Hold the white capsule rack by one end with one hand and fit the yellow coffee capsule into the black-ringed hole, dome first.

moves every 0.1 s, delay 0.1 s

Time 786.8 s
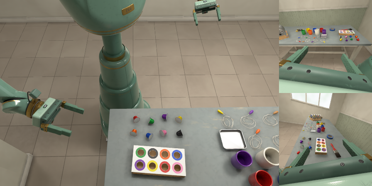C557 R450657323594524478490457410110e376577352 L602670478508532406404526500110e543607517

hold
R503499498500501501500 L499498496501501497500
R508499493499502502500 L498496491503503493500
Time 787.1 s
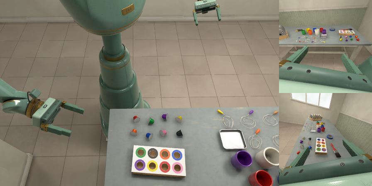C557 R451657323594525478490457410110e376577352 L602669478508532406404527501110e543607517

R515498488499504504500 L497493484505504489500
R521497484499506505500 L496490478506505486500
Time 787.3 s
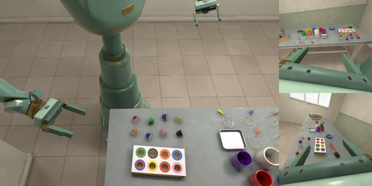C557 R453657321593526475489456411110e376577351 L602668475508534406406533504110e540607518

R524497483500506506500 L495488474507507485500
R525497483501506506500 L495487474507507485500
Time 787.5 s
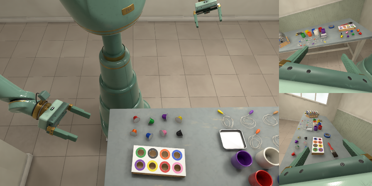C557 R458656317591530471486455412110e377577351 L601666469508538408410543510110e535608519

R526496484501505506500 L495487474507507485500
R526496486502504506500 L496487474506508485500
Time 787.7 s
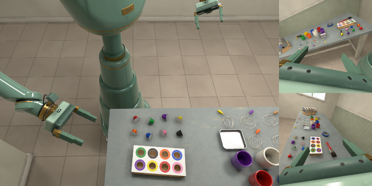C557 R464656313588534467485455412110e378578350 L599663463508543410417553518110e531608520

R527497488503504506500 L496487474506509486500
R528498490504504506500 L495486475507509486500
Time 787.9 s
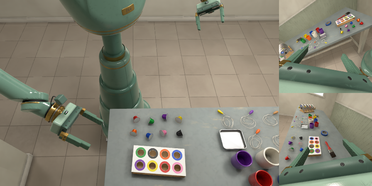C557 R470655310585539466484456411110e379579350 L598660457507546412425561526110e529608520

R529497492504503506500 L495486475507508486500
R530497495504502506500 L495486475506509486500e497503495
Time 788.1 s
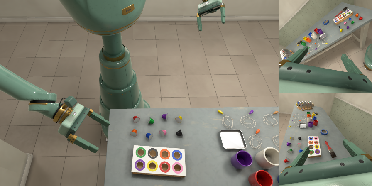C557 R477654308583544464484458411110e381582350 L597657452506551414434567535110e528608520

R528498497505501505500 L495486475506510486500
R526499498506500505500 L496486475506510486500
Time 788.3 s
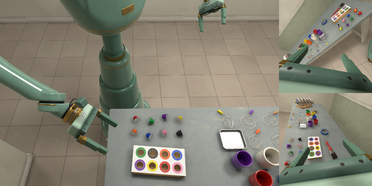C557 R484654307581548465484461409110e384591356 L596654446506554416445572542110e527609519

R528499499506500505500 L496485475506510486500
R530499501506499505500 L496485474507510487500
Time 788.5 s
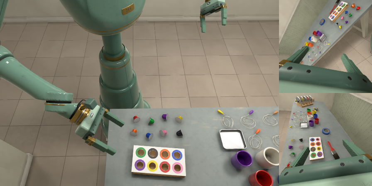C557 R490654307579553468486465408110e389598361 L595651440506558418456575550110e528609519

R530499504506498505500 L496485474507511487500
R530499506506497504500 L495485475506512487500
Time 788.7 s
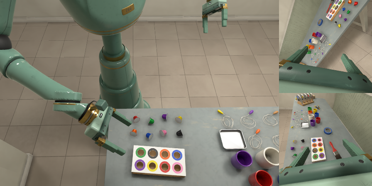C557 R497653307577557471488468406110e395603361 L594648434506562421468576557110e530610518

R530499508506496503500 L495485475506511488500e514503491
R530499509506495503500 L495485475506511488500e516503489
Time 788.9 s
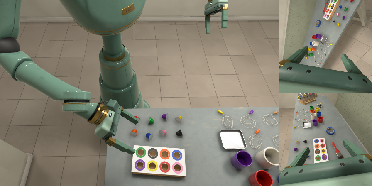C557 R503653308576560476491473404110e401605360 L593645429505565424482575563110e533610517

R529499510506495503500 L496484475506512488500e519501489
R529499511506494503460 L496484475506513488460e521499487
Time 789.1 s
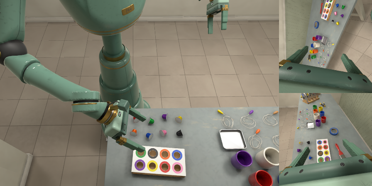C557 R510653310576563482496477403110e406606358 L592641423505568427494573568110e536611514

R529500514506493503460 L495485475506513489460e523499485
R528500515506493503460 L495485476507513489460e524498484
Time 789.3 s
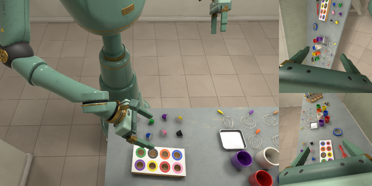C557 R517653313575565488501482402093e412606355 L591638417504571430508570571087e541610511

R527500515506492502475 L495484475506513489465
R526500517505491502500 L495484475506513489500
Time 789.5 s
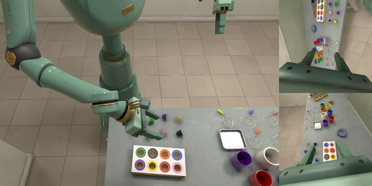C557 R523654316574567496507486401055e418606353 L590635412504575433521565573048e546610508

R525500518505491502500 L495484475506513490500
R524500518505491502500 L496484475506514490500
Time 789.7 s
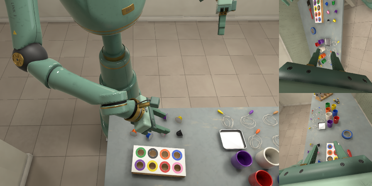C557 R529654320573568504514490401053e424606352 L588631406503577437534559574036e552609503

R523497518504490501500 L496484475506515491500
R521493519503490501500 L495484475506515491500
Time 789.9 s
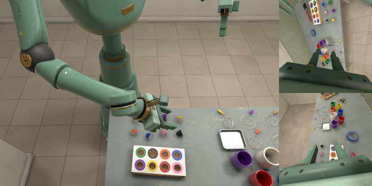C557 R534654324572569511521494402053e430606351 L588628400503580440546552572036e558608498

R519488518503490501500 L494485475506514491500
R517482518503490501500 L494485475506515491500e516493467
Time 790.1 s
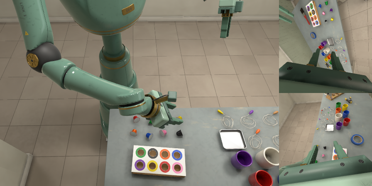C557 R539652328570569518529497404053e435605350 L587625395502583444558545568036e563606491

R515479518503490501500 L495484475506515492500
R514478518502489500500 L495484475505515492500
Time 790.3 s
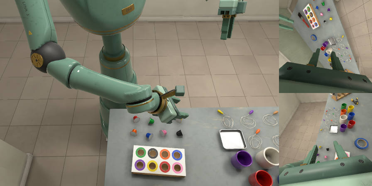C557 R543648332568569525536499407053e440603349 L585621389502585448568537563036e567604484

R513478518502489500500 L495485475505515492500
R512478518502489500500 L494485475506515493500
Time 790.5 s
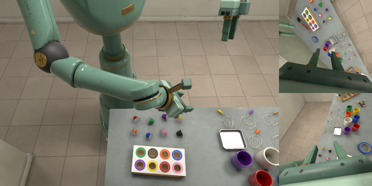C557 R546643336565569532544500410053e443601347 L584618384501587451577530556036e570602476

R511478517501489500500 L494485475506516493500
R510478517501489500500 L495485475506516493500
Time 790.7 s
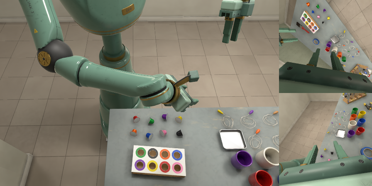C557 R549638340562568538551501414053e447599346 L583615378500590455585523547036e573598468

R509479517501489500500 L495485475505516494500
R507479516500489500500 L494486474505516494500
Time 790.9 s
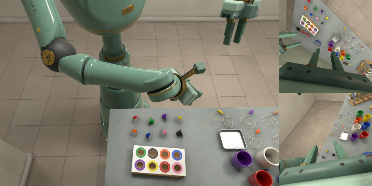C557 R551633344559568544558502419053e450597345 L582612372500591460591516537036e575594461

R506478516500489500500 L494487474505516494500
R505479516500489499500 L494487474505516494500e496482465
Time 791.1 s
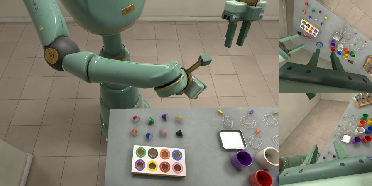C557 R553629347555568548565502424053e453595344 L581609366499593463596511526036e575590453

R504481514499490499500 L494489475505517495500e493483466
R504482513499491499500 L495492477505517495500
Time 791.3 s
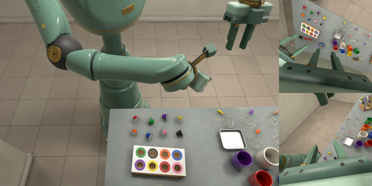C557 R554624351552568552571501429053e456593343 L580606360499595467599506513036e574586445

R503486510500492500500 L496495482505514496500
R501490507500495500500 L497497488503510497500
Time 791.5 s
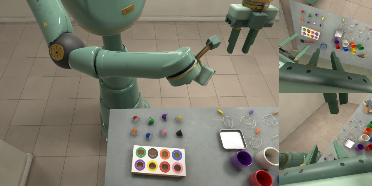C557 R555621353548568555575500434053e459591343 L579605355498596472600502501036e573582438

R500494504 L498499494501506498500
R499498502500499500500
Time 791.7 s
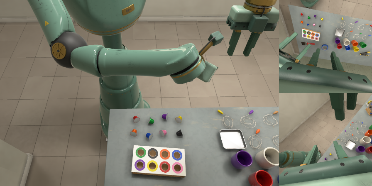C557 R555619354547568557577500436053e460590342 L578605353498597474600500494036e572579434

L499499500500501500500
hold
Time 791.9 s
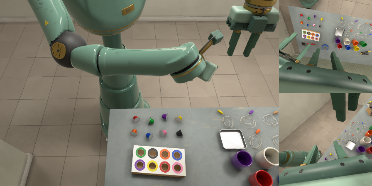C557 R555619354546568557578500437053e460589342 L578605353498597474600500493036e571579433

hold
R500501501 L500501501
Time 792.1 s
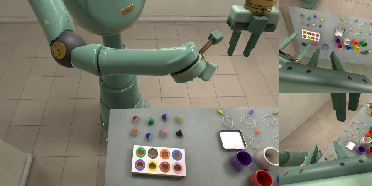C557 R555619354546568557578500437053e460589342 L578605353498597474600500492036e571579433

R500503501e500502499 L500503501e501502501
R500506501e499504497 L500506501e503504501
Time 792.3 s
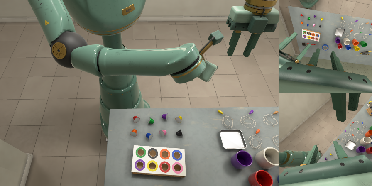C557 R555619355546568557578500437053e460589342 L578605353498597474600500492036e571579433

R500509500e499507496 L500509500e504507501
R500512499e499510497 L500512500e504510501
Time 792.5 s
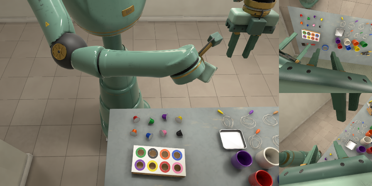C557 R555621355546568557578500437053e460590342 L578607353498597474600500492036e572580434

R499515499e499514497 L500515500e504513502
R499518500e499517497 L500518500e504516502
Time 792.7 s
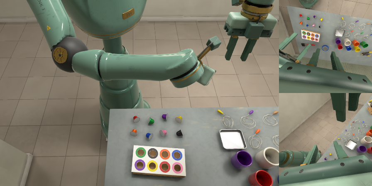C557 R555624354546568557578500437053e460593341 L578610353498597474600500492036e573582434

R500521501e499519497 L499521501e503518502
R500523501e499520498 L499523501e503520502
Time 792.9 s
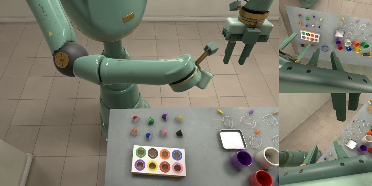C557 R555629354546568557578500437053e460596340 L578615353498597474600500492036e573586434

R500526501e499521499 L500526500e502521502
R500524500e499520499 L500524500e502520501
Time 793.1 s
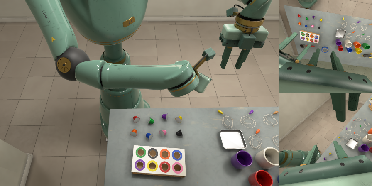C557 R555634355546568557578500437053e460601340 L578620353498597474600500492036e574590435

R499520500e499519498 L500520501e502519501
R499519500e499519498 L500518501e503518501
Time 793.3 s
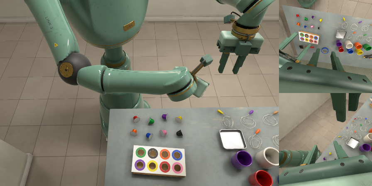C557 R555640354546568557578500437053e460605340 L578626353498597474600500492036e574595435

R500519500e500519498 L500519500e503518500
R500520500e500520498 L499520500e502519500
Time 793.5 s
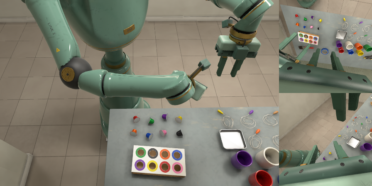C557 R555644354546568557578500437053e459610339 L578630353498597474600500492036e575599435

R500520500e499520498 L499520500e502520500
R499520501e499520498 L500521500e502520501
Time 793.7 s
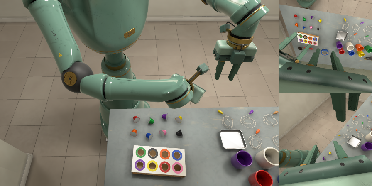C557 R555649354546568557578500437053e459614339 L578635353498597474600500492036e576603435

R499519501e499519498 L500520501e503519501
R500519501e500519498 L500518501e503518500
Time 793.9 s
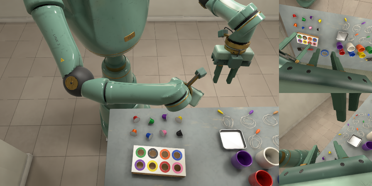C557 R555654354546568557578500437053e459619338 L578640353498597474600500492036e576608435

R500518500e500519497 L500518500e503518500
R500520500e500520497 L500520500e503519500
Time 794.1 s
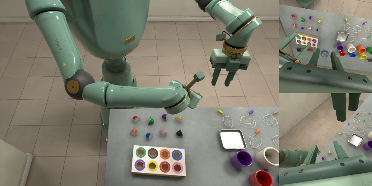C557 R555658355546568557578500437053e459623338 L578644353498597474600500492036e577612435

R500521500e500520498 L500520500e503520500
R499520500e499520498 L499519501e503519500
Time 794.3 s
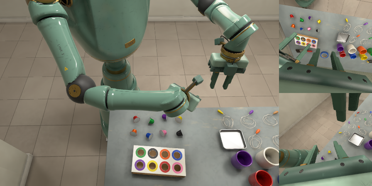C557 R555663354546568557578500437053e459627337 L578648353498597474600500492036e577616435

R499518501e499519497 L499519501e503518500
R500519501e500519497 L499519500e503518500
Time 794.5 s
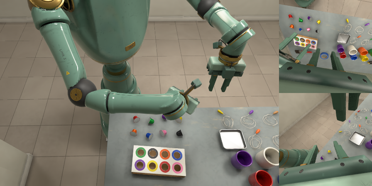C557 R555667354546568557578500437053e459632337 L578653353498597474600500492036e578620436

R500519500e500520497 L500519500e503519500
R500519500e499520497 L500519500e504519500
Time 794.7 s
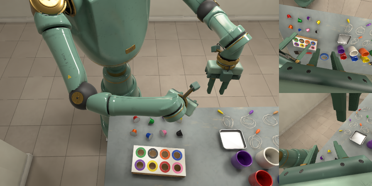C557 R555671355546568557578500437053e459636336 L578657353498597474600500492036e579625436

R500520500e499520497 L500520501e504519500
R499520500e500520497 L500520501e504519500
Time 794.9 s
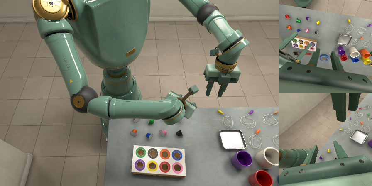C557 R555676354546568557577500437053e459641336 L578662352498597474600500492036e580629436

R499519500e500520496 L500519500e504519500
R500518501e500520496 L500518500e504519499
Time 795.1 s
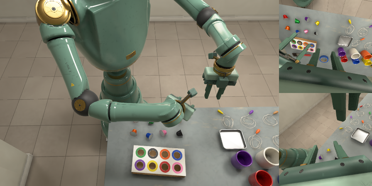C557 R555680354546568557578500437053e459645335 L578666353498597474600500492036e581633436

R500520501e500520496 L499520500e504519500
R500519500e500520496 L499519500e505519500
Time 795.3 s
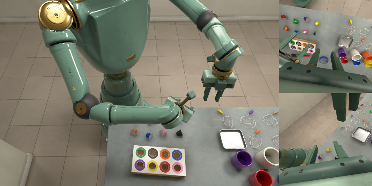C557 R555685355546568557578500437053e458650334 L578671352498597474600500492036e582638436

R499519500e500521496 L500519501e505519500
R499520500e499520496 L500520501e505519500
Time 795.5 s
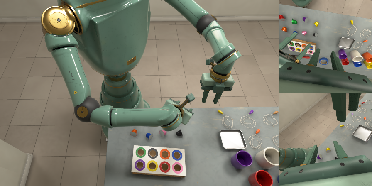C557 R555689354546568557578500437053e458654333 L578675352498597474600500492036e583642436

R500519501e500519495 L500519500e505518499
R500520501e500520495 L500519500e505519499
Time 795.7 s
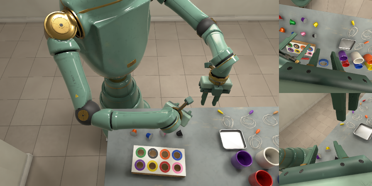C557 R555694354546568557578500437053e458659332 L578680353498597474600500492036e584646436

R500520500e500520495 L500519500e506519499
R500519500e500520495 L499520500e506519499
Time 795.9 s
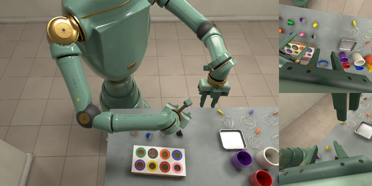C557 R555698355546568557578500437053e458663331 L578684353498597474600500492036e585650436

R499519500e500520495 L499520501e506518500
R499518500e500519495 L500517501e507517500
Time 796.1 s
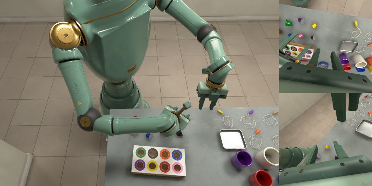C557 R555703354546568557578500437053e458668330 L578689352498597474600500492036e586655435

R500518501e500519494 L500517500e507517499
R500519501e500520494 L500520500e507518499
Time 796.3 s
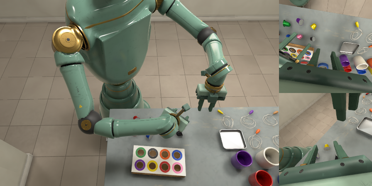C557 R555707354546568557578500437053e458672329 L578692353498597474600500492036e588659436

R500519500e500520494 L500520500e508518500
R499518500e500519493 L499518501e508516499
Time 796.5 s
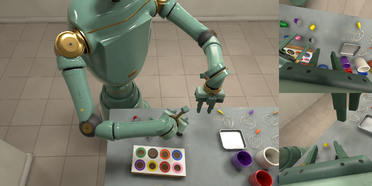C557 R555711354546568557578500437053e458676328 L578697352498597474600500492036e589663435

R499516501e500518492 L499515501e509515499
R500512501e500515492 L500511500e508512498
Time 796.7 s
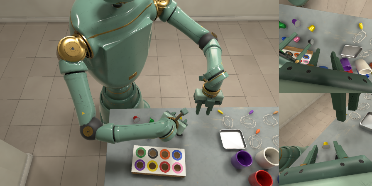C557 R555715354546568557578500437053e458681326 L578701353498597474600500492036e591666435

R500509500e500510494 L500509500e507507499
R499505500e500504496 L500505501e505502500
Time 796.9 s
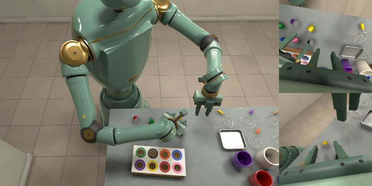C557 R555718354546568557577500437053e458684324 L578704352498597474600500492036e593669435

R499502501e500501498 L499502501e503499501
Re500500499
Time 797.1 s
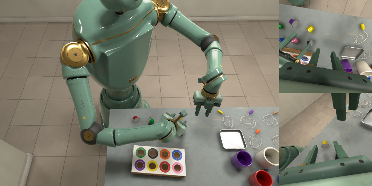C557 R555719354546568557577500437053e458685323 L578704353498597474600500492036e594670435

hold
hold
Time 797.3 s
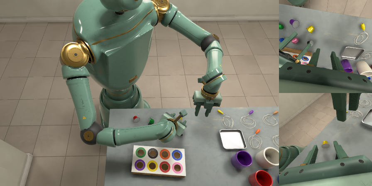C557 R555719355546568557578500437053e458685323 L578705353498597474600500492036e595669435

R499501500
R498509502
R497518504
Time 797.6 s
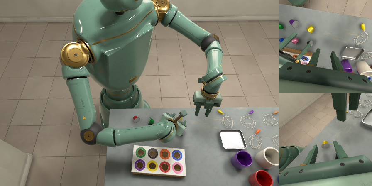C557 R555719354546568557578500437053e457685323 L578705353498597475600500492036e595669435

R499522506
R502523506
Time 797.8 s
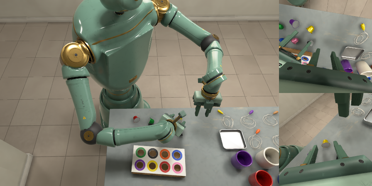C557 R554723355546568557578500437053e457687324 L578705353498597475600500492036e595669435

R504520506
R503516505499500500500
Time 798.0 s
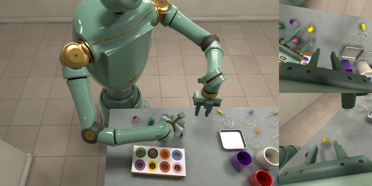C557 R555728357546568557578500437053e457690326 L578705353498597475600500492036e595669435

R502510504
R501506503
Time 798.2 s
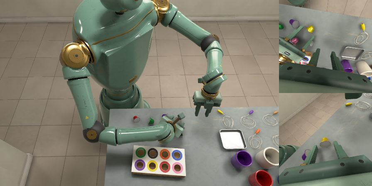C557 R556732358546568557578500437053e458691327 L578705353498597475600500492036e595669435

R500503501
R500501500
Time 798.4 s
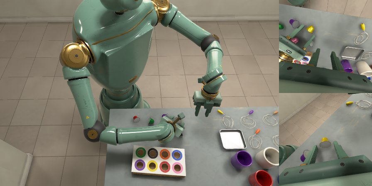C557 R556733358546568557578500437053e459692328 L578705353498597475600500492036e595669435

hold
R500500501500500500497
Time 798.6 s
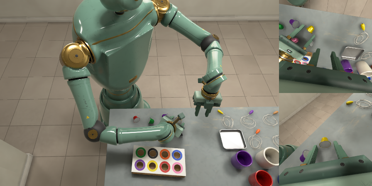C557 R556733358546568557578500437053e459692328 L578705353498597475600500492036e595669435

hold
R499500501500500500497
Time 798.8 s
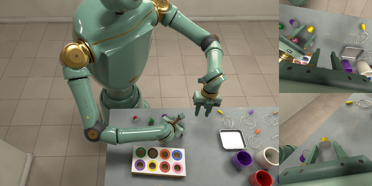C557 R556733358546568557578500437050e459692328 L578705353498597475600500492036e595669435

hold
R500499500500500500497
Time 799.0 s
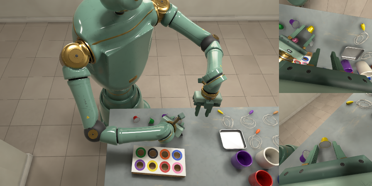C557 R556733359546568557578500437047e459692328 L578705353498597475600500492036e595669435

R500499500
R500499500500500499497
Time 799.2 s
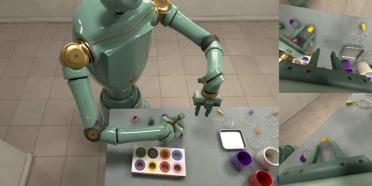C557 R556733358546568557578500437044e459692328 L578705353498597475600500492036e595669435

hold
R499500500500500500497
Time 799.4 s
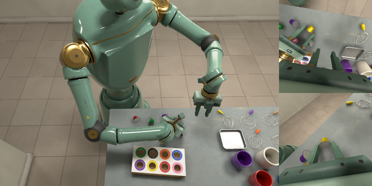C557 R556733358547568557578500437041e459692328 L578705353498597475600500492036e595669435

hold
R500500501500500500497
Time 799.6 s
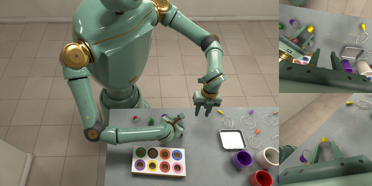C557 R556733358547568557578500437038e458692328 L578705353498597475600500492036e595669435

hold
R499500500500500500497
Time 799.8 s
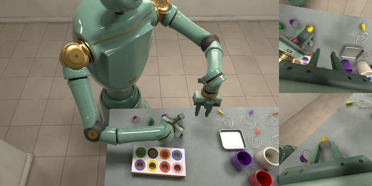C557 R556733358547568557578500437036e458692328 L578705353498597475600500492036e595669435

R499499500
R500499500500500500497
hold
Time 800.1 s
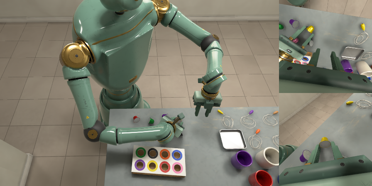C557 R556733358547568557578500437036e458692328 L578705353498597475600500492036e595669435

hold
R499500501500500500497
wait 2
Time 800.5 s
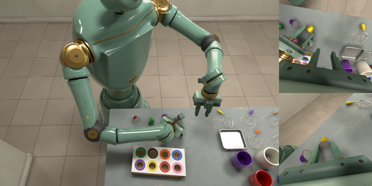C557 R556733358547568557578500437036e458692328 L578705353498597475600500492036e595669435

R500499500
hold
R500498500
hold
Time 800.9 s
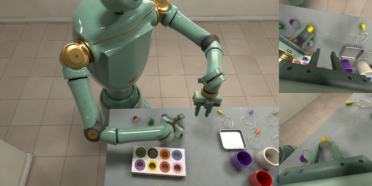C557 R556733358546568557578500437036e458692328 L578705353498597475600500492036e595669435

hold
hold
R499495500
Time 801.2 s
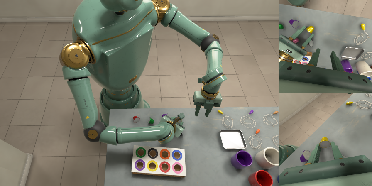C557 R556733358547568557578500437036e459692328 L578705353498597475600500492036e595669435

R499489500499500500500
R498483498496498499500
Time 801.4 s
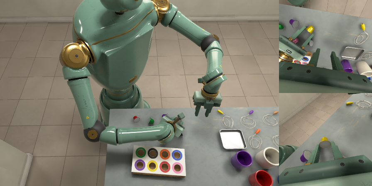C557 R556732358547568557578500437036e458692328 L578705353498597475600500492036e595669435

R497479496492496497500
R495477494488495496500
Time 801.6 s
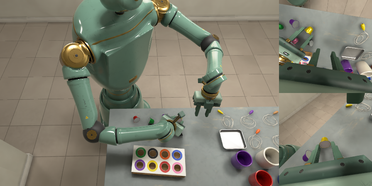C557 R556729358546569556578497438036e458690326 L578705353498597475600500492036e595669435

R493478491485493496500
R492480489485492496500
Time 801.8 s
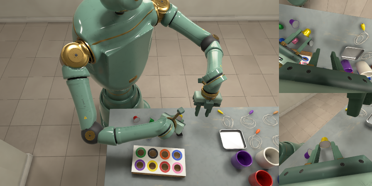C557 R555724356546572551580489442036e457687324 L578705353498597475600500492036e595669435

R491482487485492497500
R490484486484492497500
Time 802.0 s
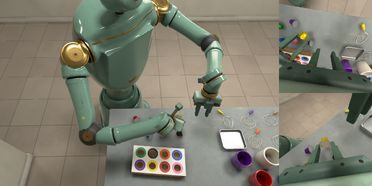C557 R553719354546577545583480448036e456683321 L578705353498597475600500492036e595669435

R488486485484492498500
R487488484485491498500
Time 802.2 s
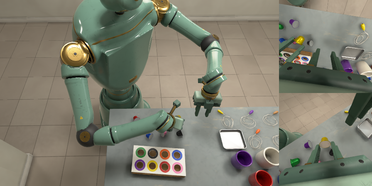C557 R551716351545581538586472457036e455680319 L578705353498597475600500492036e595669435

R487489483485491498500
R487490483485491499500
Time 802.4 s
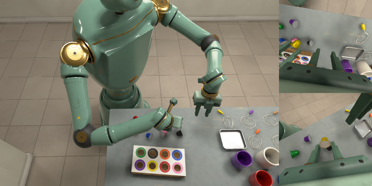C557 R548713347544584531588466466036e453677317 L578705353498597475600500492036e595669435

R487492483485491500500
R487493482485491501500
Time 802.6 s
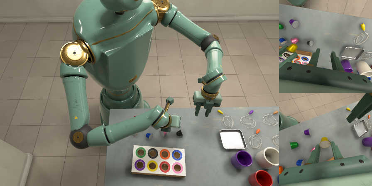C557 R545711343543587524589462477036e451674315 L578705353498597475600500492036e595669435

R486494482486490501500
R486495481486490501500
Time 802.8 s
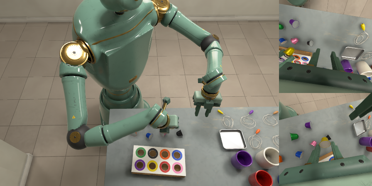C557 R542709339542589517591460488036e450671314 L578705353498597475600500492036e595669435

R486497481485491502500 L499499499
R485498481485491503500 L495502492
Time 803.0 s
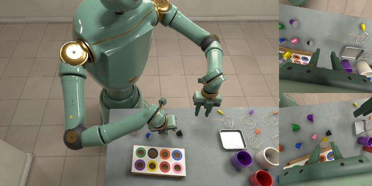C557 R539708335540591510592460499036e447669313 L578705353498597475600500492036e595669435

R485499482486490503500 L489505483
R486499481486490503500 L483508472
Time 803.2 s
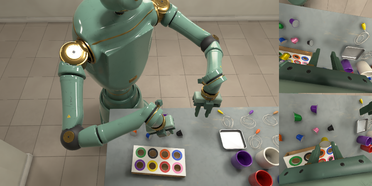C557 R536708330538593502592462510036e446667312 L577705351498597475600501492036e594669433

R486500481486490504500e492499500 L479511464499499499500
R486502482486490505500 L477512461
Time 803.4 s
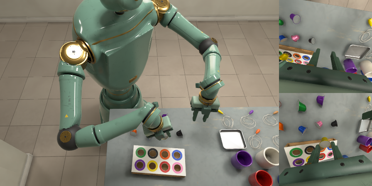C557 R533708326536593495591466522036e443666312 L574707345497597475600501492036e590670428

R486503483486490505500 L476512460
R486505482486490505500 L477512460
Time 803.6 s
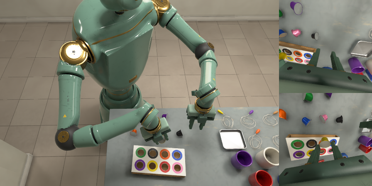C557 R529708322533594488590472533036e442666312 L569710336498597475600500493036e584670420

R487507483487490506500 L478511461
R488510486487490507500 L479510464
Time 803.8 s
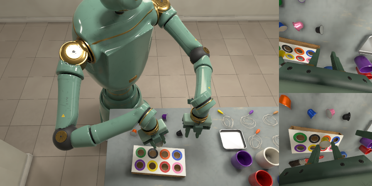C557 R526709318531593480588480542036e440666312 L564713327498597475600500493036e576669412

R491510489488491506500 L481509468
R495509494490493505500 L486506477
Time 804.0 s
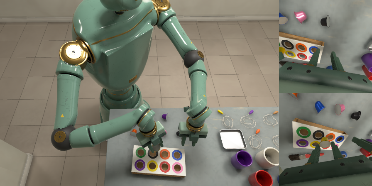C557 R524712314528592474585489551036e439666312 L559716319498597475600500493036e567667405

R498506498493495504500 L492503485
R500503500496497503500 L497502493
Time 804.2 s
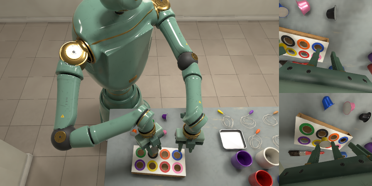C557 R522714313526591468582496557036e439667312 L556717314498597475600500493036e560665400

L499500498
R500499501
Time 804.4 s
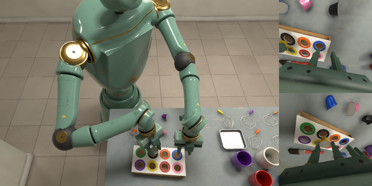C557 R522715312525591466581500559036e439668312 L555718312498597474600500493036e557664398

hold
hold
hold
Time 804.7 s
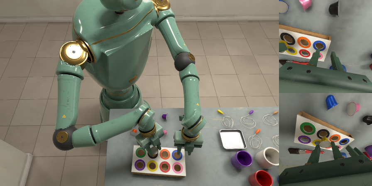C557 R522715313524591466581500559036e440668312 L555718312499596474600500493036e557664398

R500500501
R499500501
R499500501
hold
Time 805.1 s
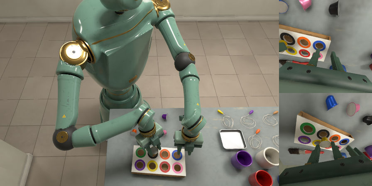C557 R522715313524591466581500559036e439668312 L555718312499596474600500493036e557664398

hold
L498505500
L497512499
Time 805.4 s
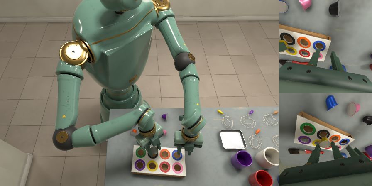C557 R522715313524591466581500559036e439668312 L555718312499596474600500493036e557664398

L497515499500501500500
L498516500
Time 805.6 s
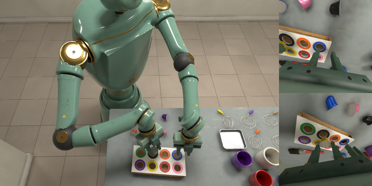C557 R522715313524591466581500559036e439668312 L555721311498596474600500493036e555665398

L499514500
L500511500
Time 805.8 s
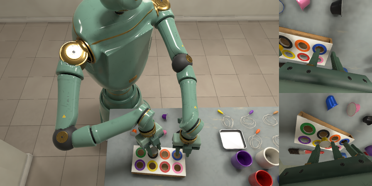C557 R522715313524591466581500559036e439668312 L554724311498597474600500492036e554665398

L500507501
L500504501
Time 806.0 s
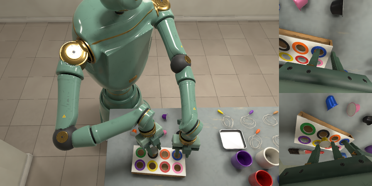C557 R522715313524591466581500559036e439668312 L554727311498597474600500492036e552666397

L500502500
L499500500
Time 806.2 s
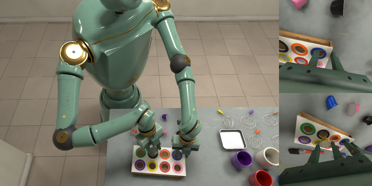C557 R522715313524591466581500559036e439668312 L554728311498597474600500492036e552666397

hold
L500499501500501500497
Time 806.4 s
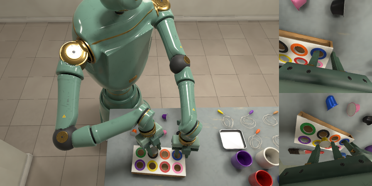C557 R522715313525591466581500559036e439668312 L554728311498596474600500492036e552666397

hold
L500500500500500500497
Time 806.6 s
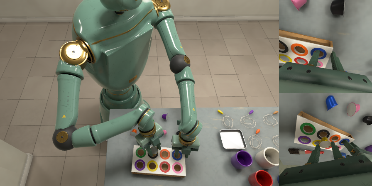C557 R522715313525591466581500559036e439668312 L554728311498597474600500492035e552666397

L500500500500499500497
L500499500500500500497
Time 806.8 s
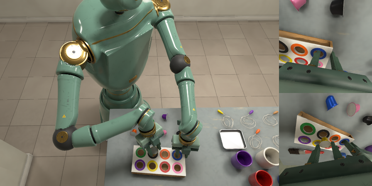C557 R522715313524591466581500559036e439668312 L554728311498597474600500492032e552666397

L500499501500500500497
L499499501500500500497
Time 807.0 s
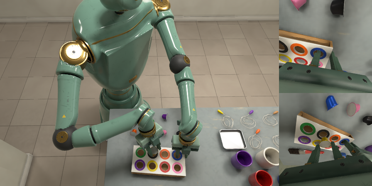C557 R522715313524591466581500559036e439668312 L554728311498597474600500492029e551666397

L499500501500500500497
hold
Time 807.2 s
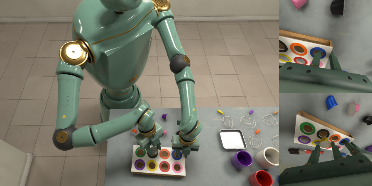C557 R522715313524591466581500559036e439668312 L554728311498597474600500492027e552666397

L500500500500500500497
L500500500500500500497
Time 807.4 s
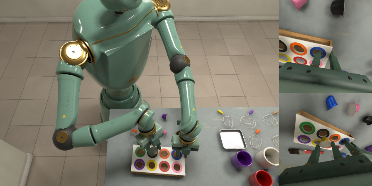C557 R522715313525591466581500559036e439668312 L554728311498597474600500492026e552666397

L500500501500501500497
L500500501500501500497
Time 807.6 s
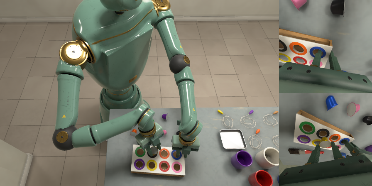C557 R522715313524591466581500559036e439668312 L554728311498597474600500492025e551666397

L500500501500500500500
L500500501500500500497
hold
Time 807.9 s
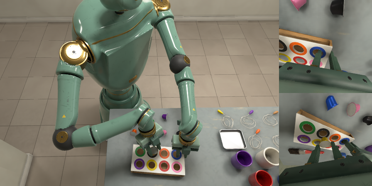C557 R522715313524591466581500559036e439668312 L554728311498597474600500492025e551666397

hold
R498503502
R497507503
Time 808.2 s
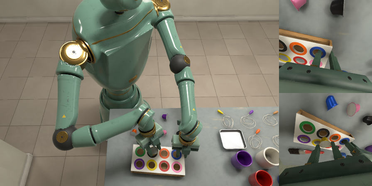C557 R522715313524591466581500559036e439668312 L554728311498597474600500492025e552666397

R497510503 L500500500500500500497
R497512502
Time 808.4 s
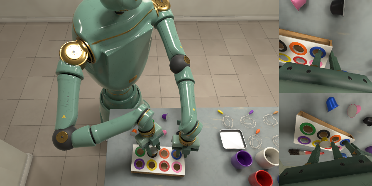C557 R522717313525591466581500559036e439669313 L554728311498597474600500492025e552666397

R498512501
R499511500
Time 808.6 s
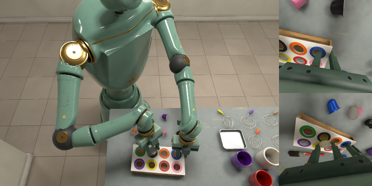C557 R521719314524591466581500559036e438670313 L554728311498597474600500492025e551666397

R500510501
R500508501
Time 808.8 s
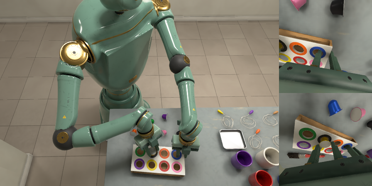C557 R521722314524591466581500559036e438671314 L554728311498597474600500492025e551666397

R500505500501500500500
R500502500501500500510
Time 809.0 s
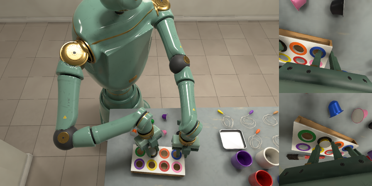C557 R521724314524591466581500559036e438672314 L554728311498597474600500492025e551666397

hold
hold
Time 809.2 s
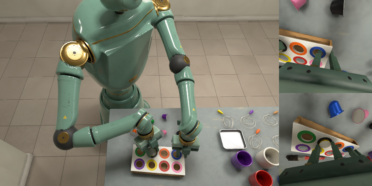C557 R521725314524591466581500559038e438672314 L554728311498597474600500492025e551666397

R500500500
hold
hold
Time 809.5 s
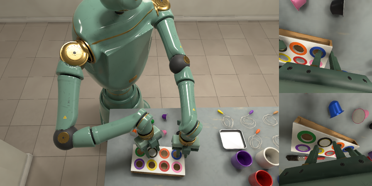C557 R521725314524591466581500559046e438672314 L554728311498597474600500492025e551666397

hold
R500495501 L500500501500500500511
R499489501
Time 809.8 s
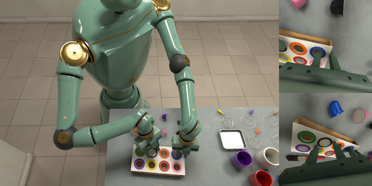C557 R521725314524591466581500559046e438672314 L554728311498597474600500492025e551666397

R498483502
R498477503 L499498500
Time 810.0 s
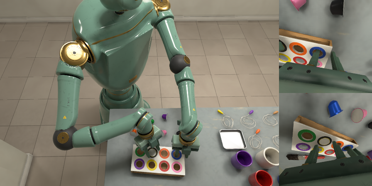C557 R521722314525591466581500559046e438671314 L554728311498597474600500492036e551666397

R497474505 L499491500
R495473506 L500483501
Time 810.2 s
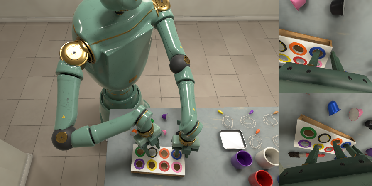C557 R520718315525591466581500559046e438669313 L554728311498597474600500492036e551666397

R495473507 L500473503
R495473508 L500463505
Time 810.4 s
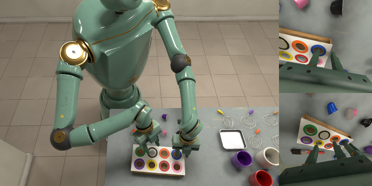C557 R519712316525591466581500559046e437666312 L554725311498597474600500492036e553666398

R494473509 L501457508
R494474508 L501457509e519487505
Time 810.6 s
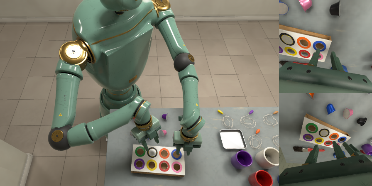C557 R518706317525591466581500559046e437663311 L554717312498597474600500492036e557665399

R495480506 L500466507
R497487504 L500478505
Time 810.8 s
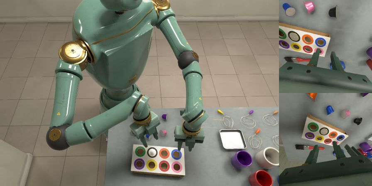C557 R517700319525591466581500559046e437659310 L554707314498596474600500492036e562662400

R499494502 L500489502
hold
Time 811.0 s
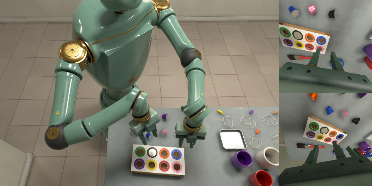C557 R516697320525591466581500559046e438657310 L554702315498596474600500492036e564660400

hold
hold
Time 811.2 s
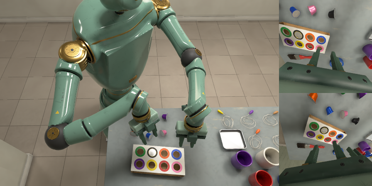C557 R516696320524591466581500559046e438657309 L555701315498597474600500492036e564660400

hold
L499499501
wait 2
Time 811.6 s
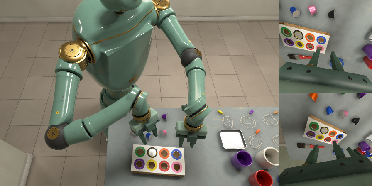C557 R516696320524591466581500559046e438657309 L554701315498597474600500492036e564660400

hold
hold
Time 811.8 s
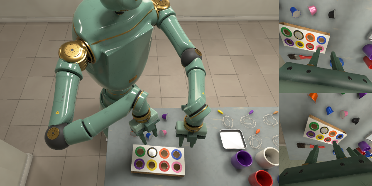C557 R516696320524591466581500559046e438657309 L554701315498597474600500492036e564660400

hold
hold
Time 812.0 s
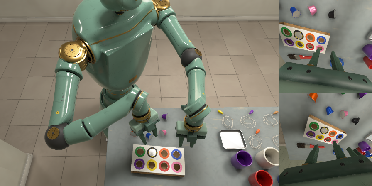C557 R516696320524591466581500559046e438657309 L554701315498597474600500492036e564660400

hold
hold
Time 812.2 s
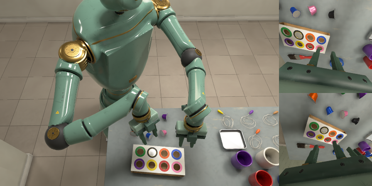C557 R516696320524591466581500559046e438657309 L554701315498597474600500492036e564660400

hold
hold
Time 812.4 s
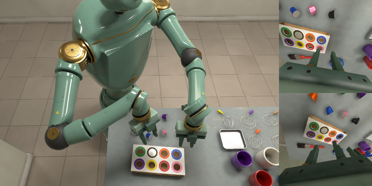C557 R516696320524591466581500559046e438657309 L554701315498597474600500492036e564660400

done
